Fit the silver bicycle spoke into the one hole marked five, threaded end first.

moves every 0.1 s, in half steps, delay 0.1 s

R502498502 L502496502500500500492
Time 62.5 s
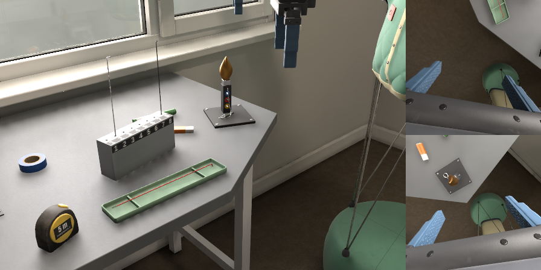C527 R522560556500600500503500600110e543520680 L535559438500600500503500600110e642536380

L491502504501502504500
L471512507501508508476
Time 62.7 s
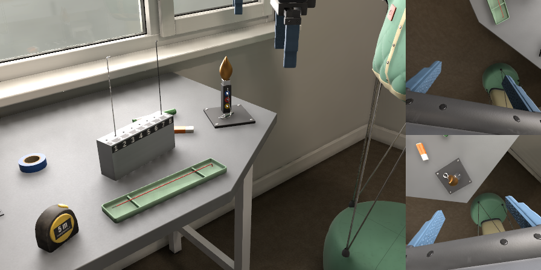C527 R522560556500600500503500600110e543520680 L535559438500600500503500600110e642536380

R503496504 L446526514504514511500e470490505
L422536518507520517485e459484509
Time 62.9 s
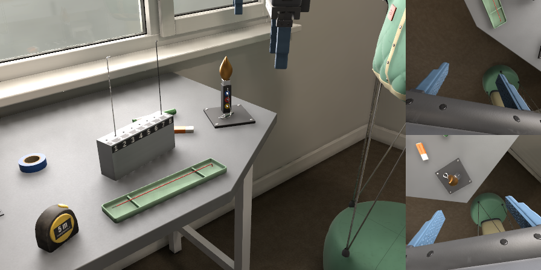C527 R523560556500600500503500600110e543520680 L530561439497600501507499600086e641536380

L408542519508522521500e455476512
R502498502 L402542520509524525484
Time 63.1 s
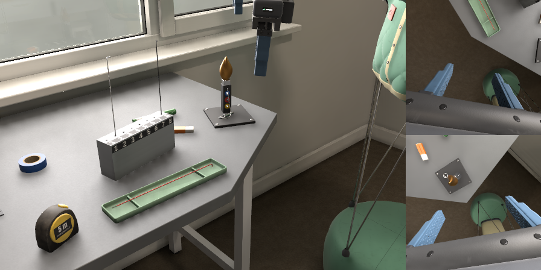C527 R522559556500600500503500600110e543520680 L524565440493600503512497599071e638535381

L402542522509524525500
L404544521508524523485
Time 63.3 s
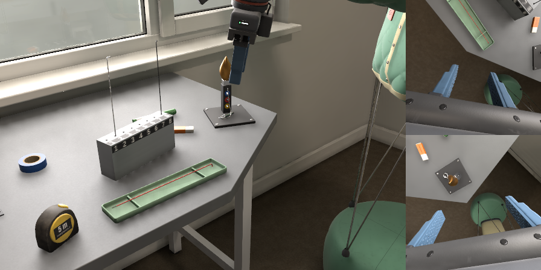C527 R522560556500600500503500600110e543520680 L511571443484598509523495597055e634532382

L404542521506522523500e444478518
L404542521507522525485e441478521
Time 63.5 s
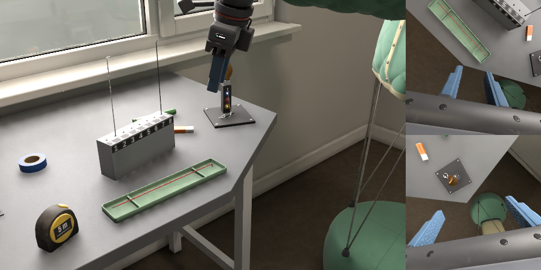C527 R522560556500600500503500600110e543520680 L501576445478597513532495595040e629531383

L406538521509524525500
L404542521509524525492
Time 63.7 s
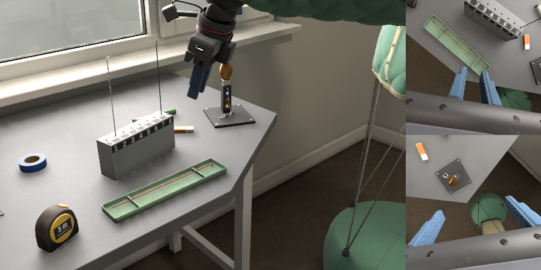C527 R522560556500600500503500600110e543520680 L494579446473595516537495593024e624529385

L404542521509524525500
L404542521509524525500e428500527
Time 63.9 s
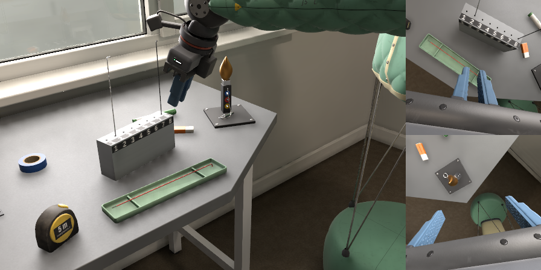C527 R522560556500600500503500600110e543520680 L481585449466591523547496588016e619528387

L410538520508522523500e428512527
L426530517506518519500e437530522
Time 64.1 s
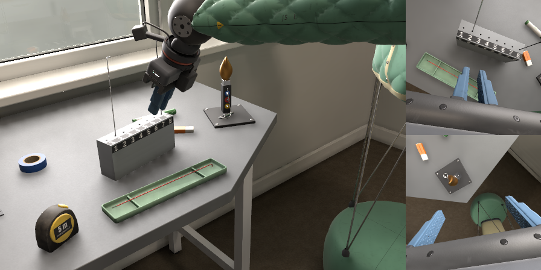C527 R522560556500600500503500600110e543520680 L471590451461587529555497583016e612528389

L444524514505514515500
L461514511504510511500
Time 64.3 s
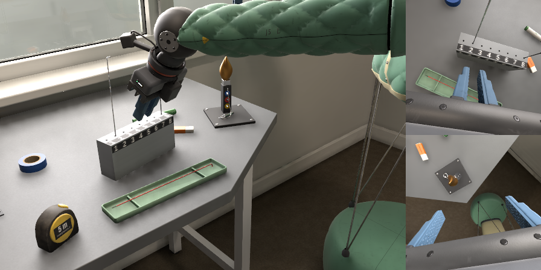C527 R522560556500600500503500600110e543520680 L463594453458584533561499579016e607531391

L479504506503506508500
hold
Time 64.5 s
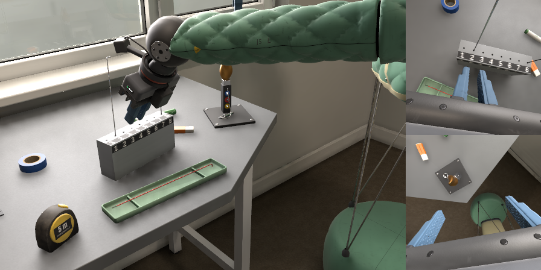C527 R522560556500600500503500600110e543520680 L460596454456582536563499577016e604533392

L500496502
hold
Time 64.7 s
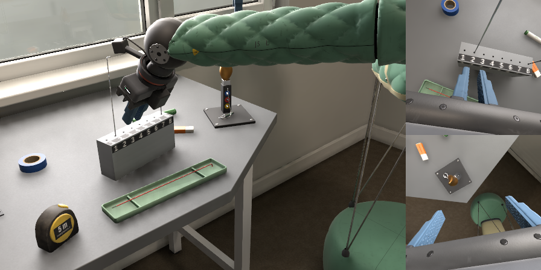C527 R523560556500600500503500600110e543520680 L459595454456582537564500577016e603533392

hold
hold
hold
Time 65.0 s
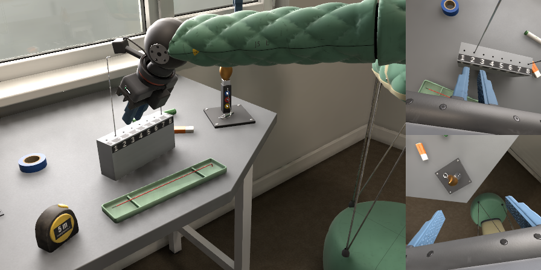C527 R523560556500600500503500600110e543520680 L459595454456582537564500577016e603533392

L505492503
hold
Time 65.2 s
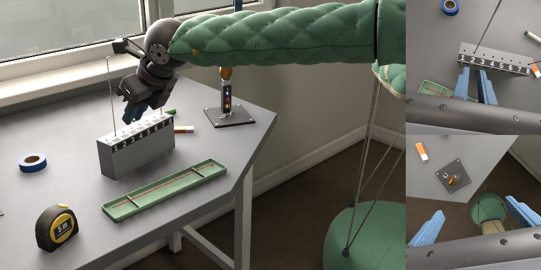C527 R522560556500600500503500600110e543520680 L459596454456582537564500577016e603533392

hold
L504496501
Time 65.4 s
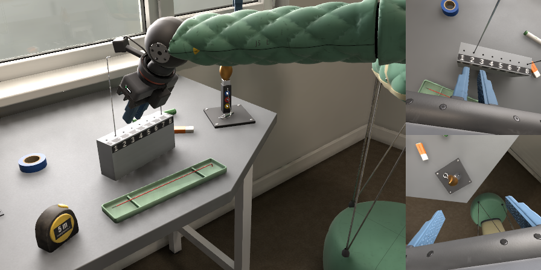C527 R522560556500600500503500600110e543520680 L459595454456582537564500577016e603533392

hold
L503496504
L494504509
L482514515
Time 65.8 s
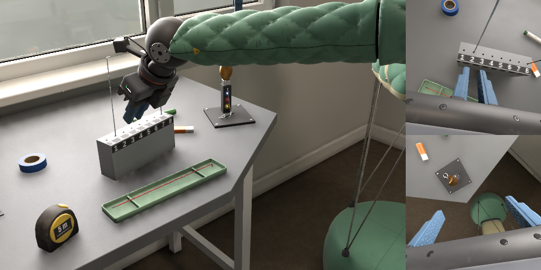C527 R522560556500600500503500600110e543520680 L459595454456582537564500577016e603533392

L468526526498498500500
L460532536e435498536
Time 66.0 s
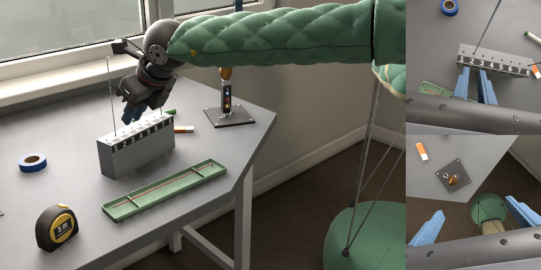C527 R523560556500600500503500600110e543520680 L458596455456582537564500577016e601534393

L460532536500498500500e434500538
L468526528
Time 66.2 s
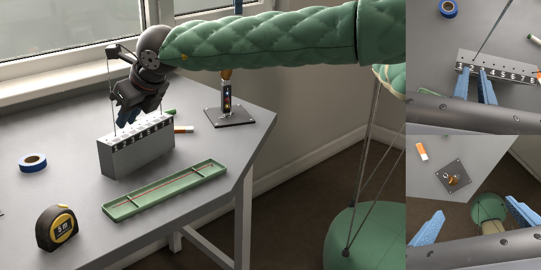C527 R522560556500600500503500600110e543520680 L453601459456582536563500578016e596533396

L477518520
L486510515
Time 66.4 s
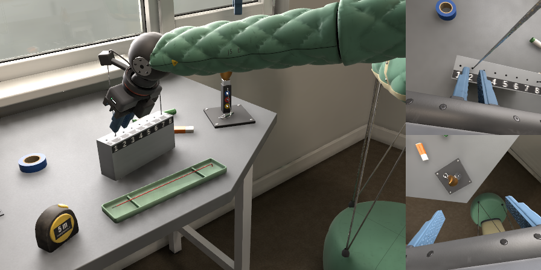C527 R522560556500600500503500600110e543520680 L449604462456582536563500578016e592533399

L492504512
L497500507
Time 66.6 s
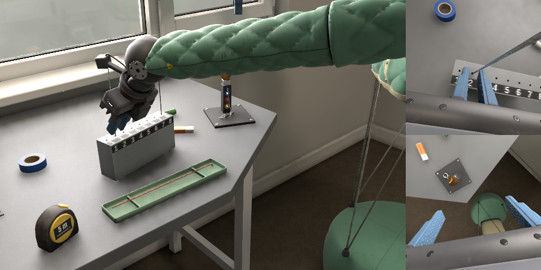C527 R522560556500600500503500600110e543520680 L448606463456582536563500578016e590533400

hold
L500496502
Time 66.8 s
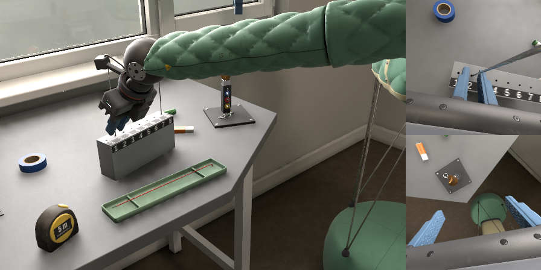C527 R523560556500600500503500600110e543520680 L447606464456582536563500578016e589534401

L502496502498500500484
L502496502
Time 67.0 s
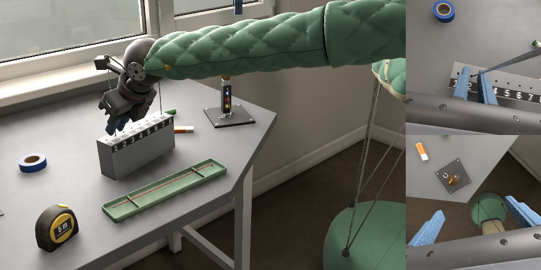C527 R522560556500600500503500600110e543520680 L447607464455582536563500578016e588534401

hold
hold
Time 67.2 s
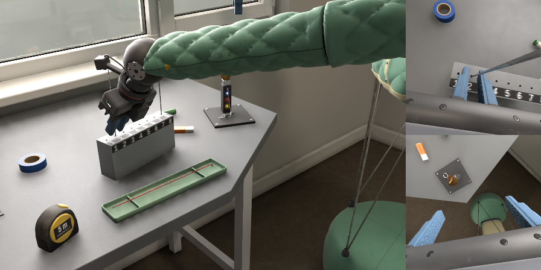C527 R522560556500600500503500600110e543520680 L447607464455582535563500578016e588533401

hold
hold
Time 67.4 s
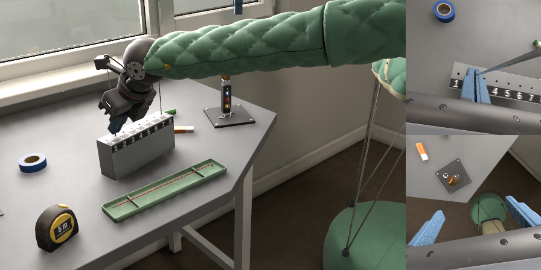C527 R522560556500600500503500600110e543520680 L447607464455582535563500578001e588533401

L502484502
L502470502
L502452502
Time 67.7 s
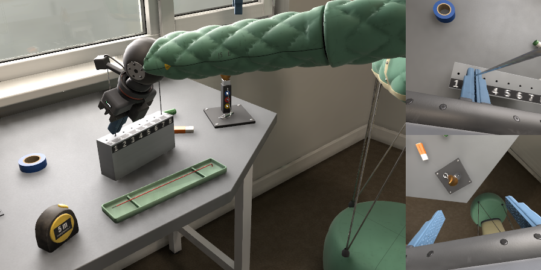C527 R522560556500600500503500600110e543520680 L447607464455582535563500578001e588533401

L502442502e493488507
L502438502e492482510
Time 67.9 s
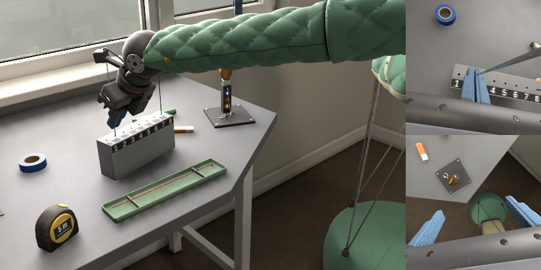C527 R522560556500600500503500600110e543520680 L447603464455582535563500578001e589532401

L503438504e490484510
L503438504e490486510
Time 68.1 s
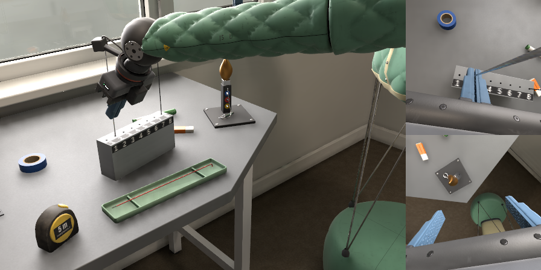C527 R522559556500600500503500600110e543520680 L447597464455582536563500578001e590530401

L503438504e490486510
L510442510e493490507
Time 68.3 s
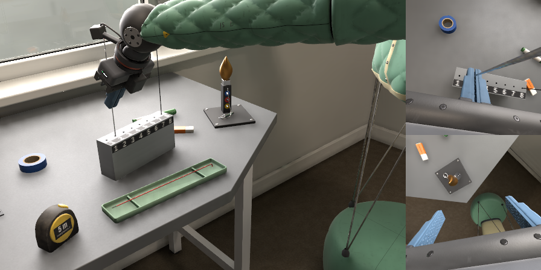C527 R522560556500600500503500600110e543520680 L447590464455582535563501578001e590528401

L518452521e493488507
L526470534e497490505
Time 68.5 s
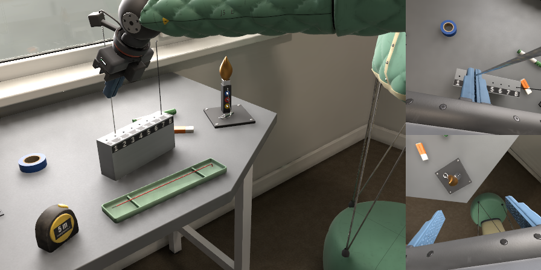C527 R522560556500600500503500600110e543520680 L447584465455582535563500578001e591526401

L534484545e498494502
L537496548e498498502
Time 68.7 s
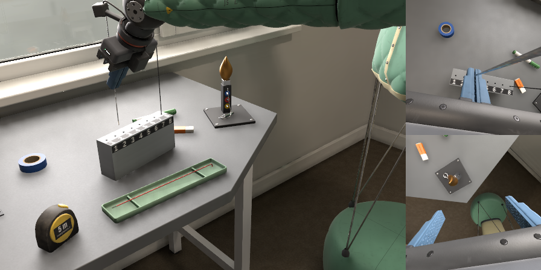C527 R522560556500600500503500600110e543520680 L450581468455582535563500578001e592524400

L537498548502500500500e496498503
L531506539
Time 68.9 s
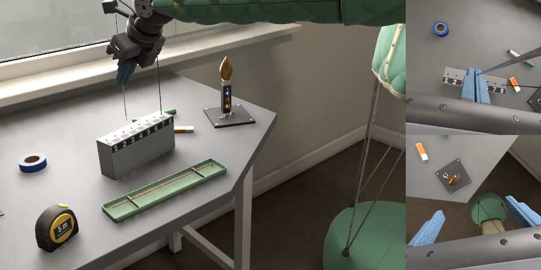C527 R523560556500600500503500600110e543520680 L453580472455582535563501578001e594524400

L524510530500500500500
L516516520
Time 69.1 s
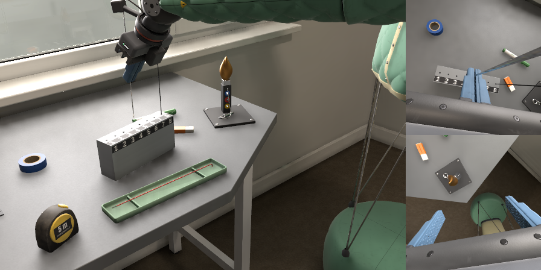C527 R522559556500600500503500600110e543520680 L457581476455582536562500578001e595523399

L508512509
L505508503
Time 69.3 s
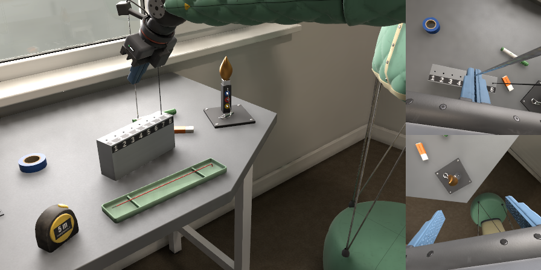C527 R523560556500600500503500600110e543520680 L458583478455582535562500578001e595524399

L502500502
hold
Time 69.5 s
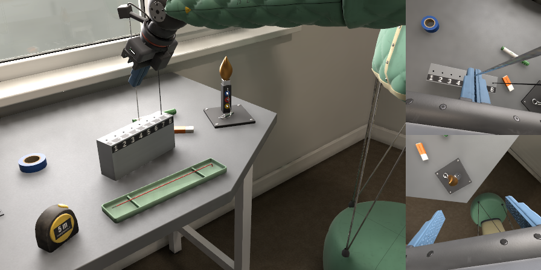C527 R522560556500600500503500600110e543520680 L458584478455582536562500578001e595524399

hold
hold
L504500501
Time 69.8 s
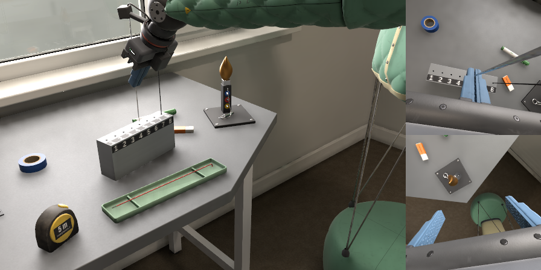C527 R522560556500600500503500600110e543520680 L458584479455582536562500578001e595524399

L504504501
L504504501
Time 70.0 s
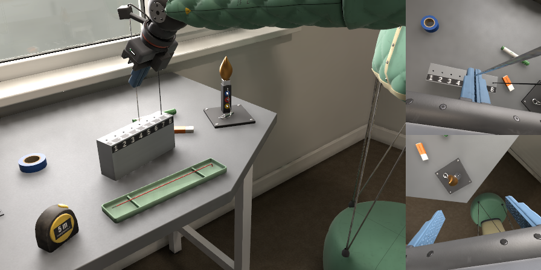C527 R522560556500600500503500600110e543520680 L458585478455582536562500578001e595524399

L502504502
L502504502
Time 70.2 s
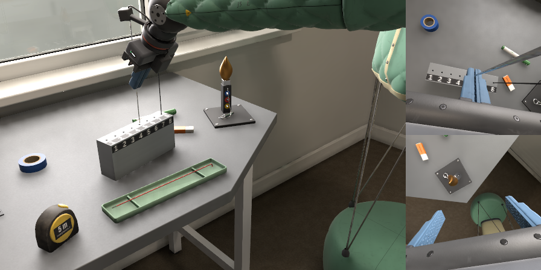C527 R522560556500600500503500600110e543520680 L458586478455582536562500578001e595525399

L503504504
L503504504
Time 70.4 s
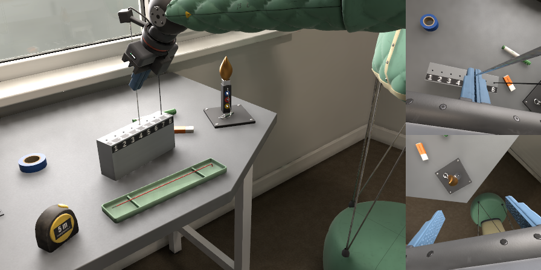C527 R522560556500600500503500600110e543520680 L458587478455582536562500578001e595525399

L502506502
L502504502
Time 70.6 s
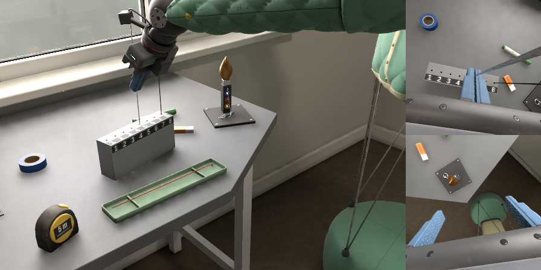C527 R522560556500600500503500600110e543520680 L458588479455582536562500578001e594525399

hold
hold
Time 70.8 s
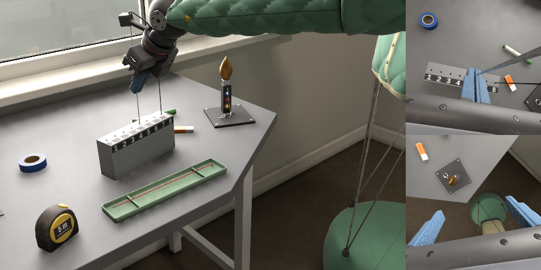C527 R522560556500600500503500600110e543520680 L458588478455582536562500578001e594526399

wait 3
L503494504
hold
hold
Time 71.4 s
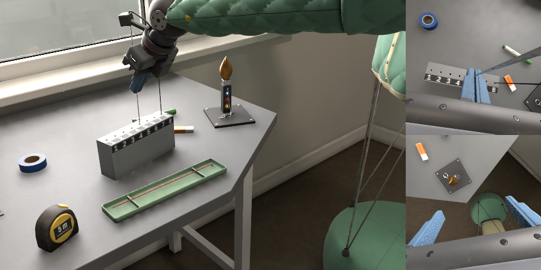C527 R522560556500600500503500600110e543520680 L458588479455582536562500578001e594526399

hold
L502506502
L502518502e483506509
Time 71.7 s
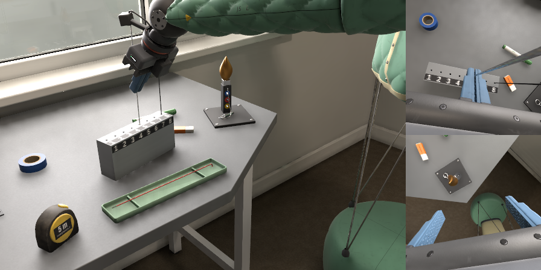C527 R522560556500600500503500600110e543520680 L458588479455582535562500578001e594525399

L502534502e481510509
L502542502e481518507
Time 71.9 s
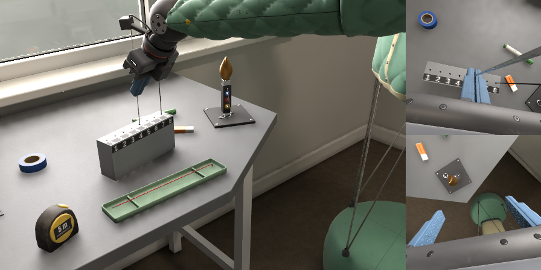C527 R522560556500600500503500600110e543520680 L458591479455582536562500578001e594526399

L502548502e479520508
L502548502e481518507
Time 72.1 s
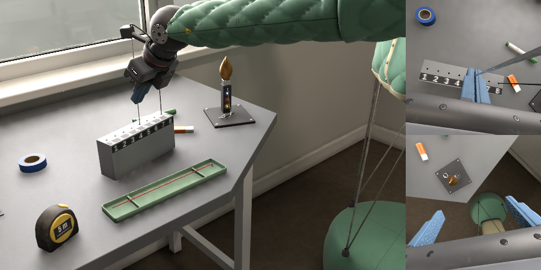C527 R522560556500600500503500600110e543520680 L458596479455582536562500578001e593527399

L502544502e477518510
L502534502e483516507
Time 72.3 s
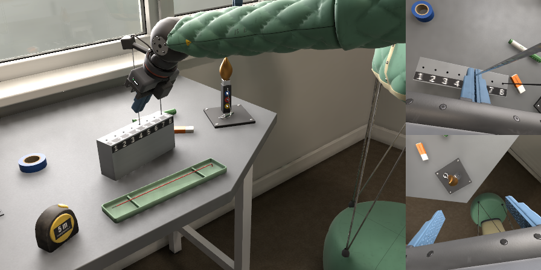C527 R522560556500600500503500600110e543520680 L458600478455582536562500578001e593528399

L502524502
L503514504
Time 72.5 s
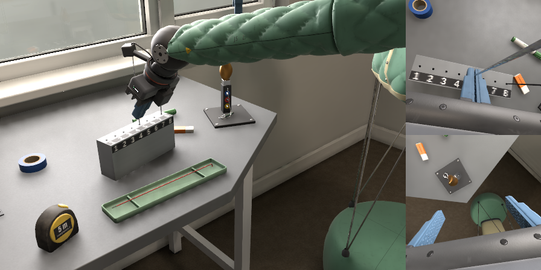C527 R522560556500600500503500600110e543520680 L458605478455582536562500578001e592530399

L503504504
hold
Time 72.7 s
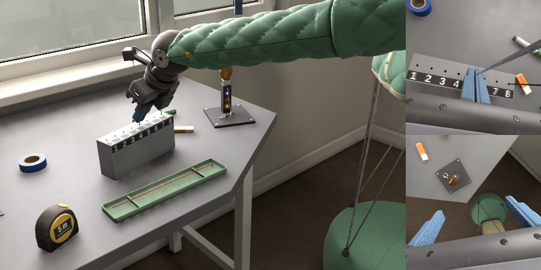C527 R522560556500600500503500600110e543520680 L458607479455582536562500578001e592530399

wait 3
L502498502
hold
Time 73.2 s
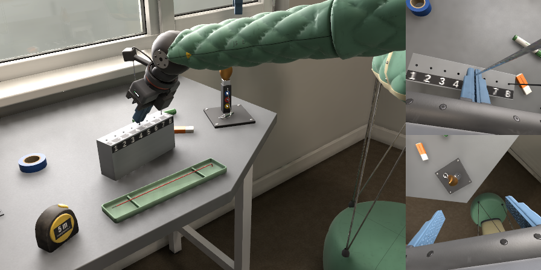C527 R522560556500600500503500600110e543520680 L458607479455582536562500578001e592530399

L502498502
L502498502
L502500502
hold
L502496502
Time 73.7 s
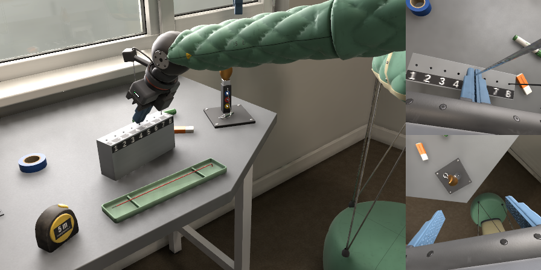C527 R523560556500600500503500600110e543520680 L458607479455582536562500578001e592531399

hold
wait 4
L502496502500500500515
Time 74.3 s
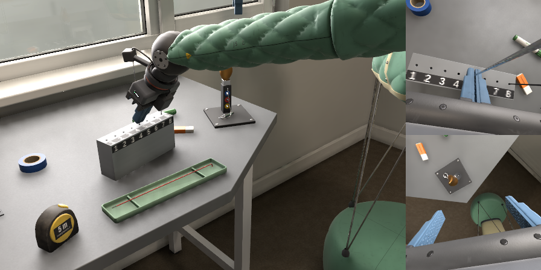C527 R522560556500600500503500600110e543520680 L458607478455582536562500578001e592531399

hold
hold
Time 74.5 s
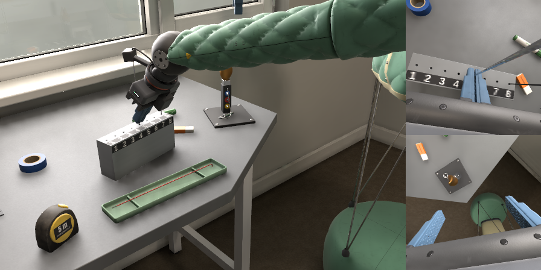C527 R522560556500600500503500600110e543520680 L458607478455582536562500578004e592531399

hold
L504496501
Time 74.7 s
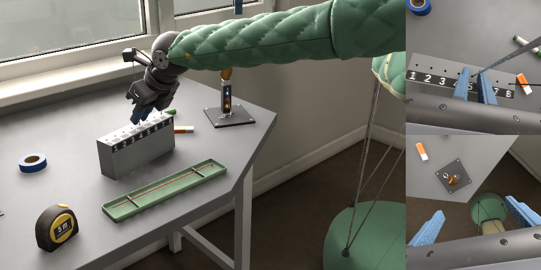C527 R522560556500600500503500600110e543520680 L458607478455582536562500578016e592531399

L513490494
L526480485
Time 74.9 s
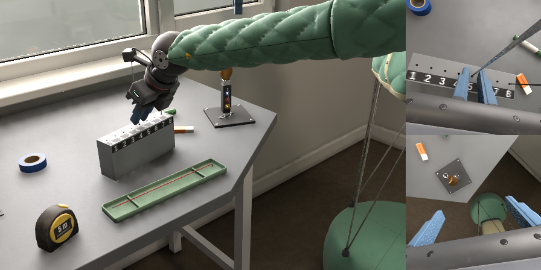C527 R522560556500600500503500600110e543520680 L458607478455582536562500578016e592531399

L540466473
L550454463
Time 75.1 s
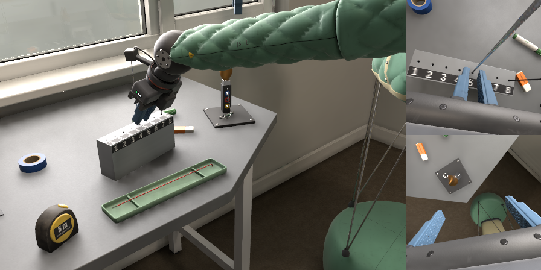C527 R522560556500600500503500600110e543520680 L460606477455582536562500578016e594531398

L554446462
L552442464e547500477
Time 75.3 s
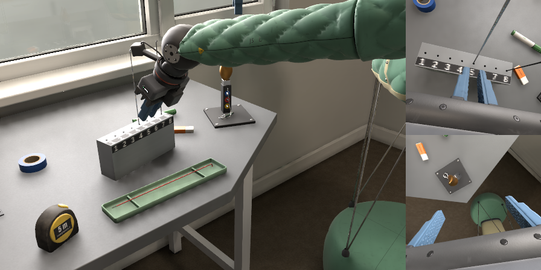C527 R522560556500600500503500600110e543520680 L465602473455582536562500578016e601532394

L545444469
L538452475
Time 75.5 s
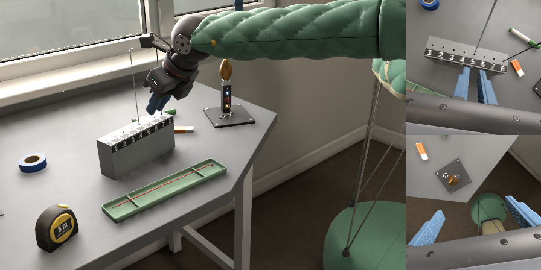C527 R523559556500600500503500600110e543520680 L471596469455582536562500578016e607532391

L529466481
L520474486
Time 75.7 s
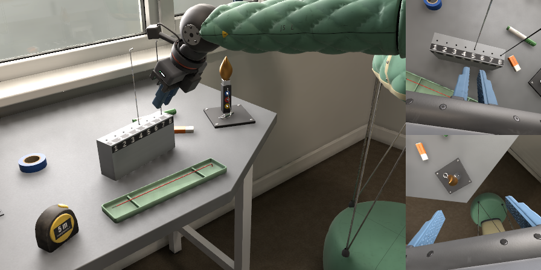C527 R523559556500600500503500600110e543520680 L474592467455582536562500578016e612532389

L511486494
hold
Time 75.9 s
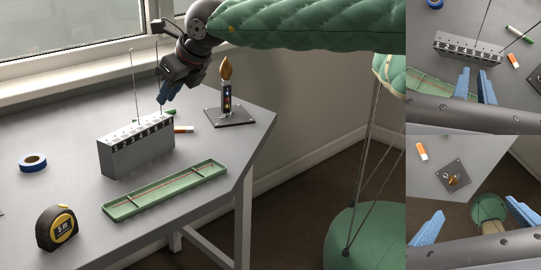C527 R522560556500600500503500600110e543520680 L476589464455582536562500578016e615533387

hold
hold
hold
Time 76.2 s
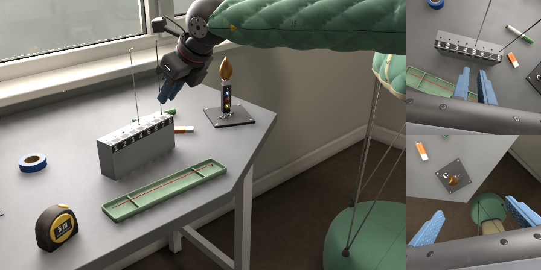C527 R522560556500600500503500600110e543520680 L477588464455582536562500578016e615533387

L504496501
hold
hold
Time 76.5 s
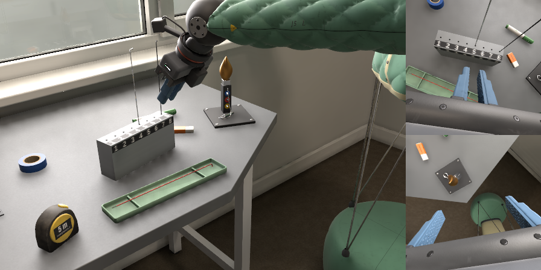C527 R522560556500600500503500600110e543520680 L477588464455582536562500578016e615533387

hold
hold
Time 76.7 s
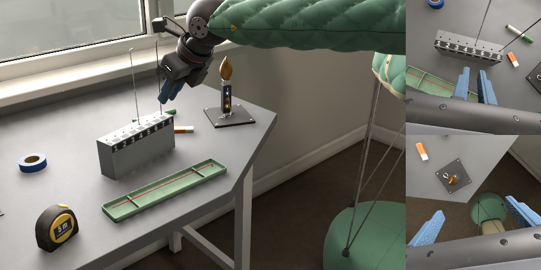C527 R523560556500600500503500600110e543520680 L477588463455582536562500578016e615533387

hold
hold
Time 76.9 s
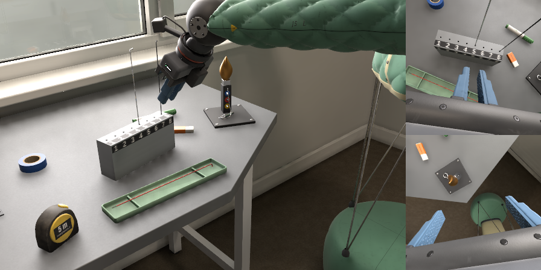C527 R522560556500600500503500600110e543520680 L477588463455582536562500578016e615533387

hold
hold
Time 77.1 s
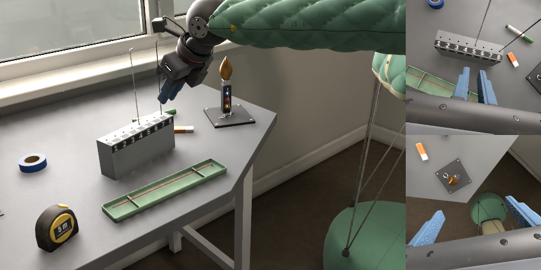C527 R522560556500600500503500600110e543520680 L477588464455582536562500578016e615533387

L503496504
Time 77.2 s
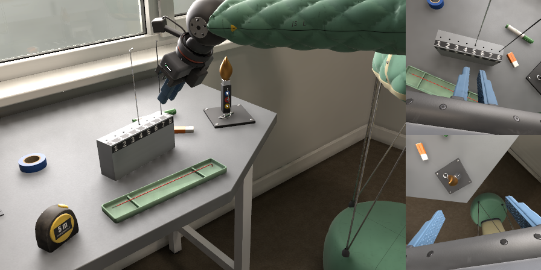C527 R522560556500600500503500600110e543520680 L477588464455582536562500578016e615533387

hold
hold
hold
hold
hold
hold
L502496502
done
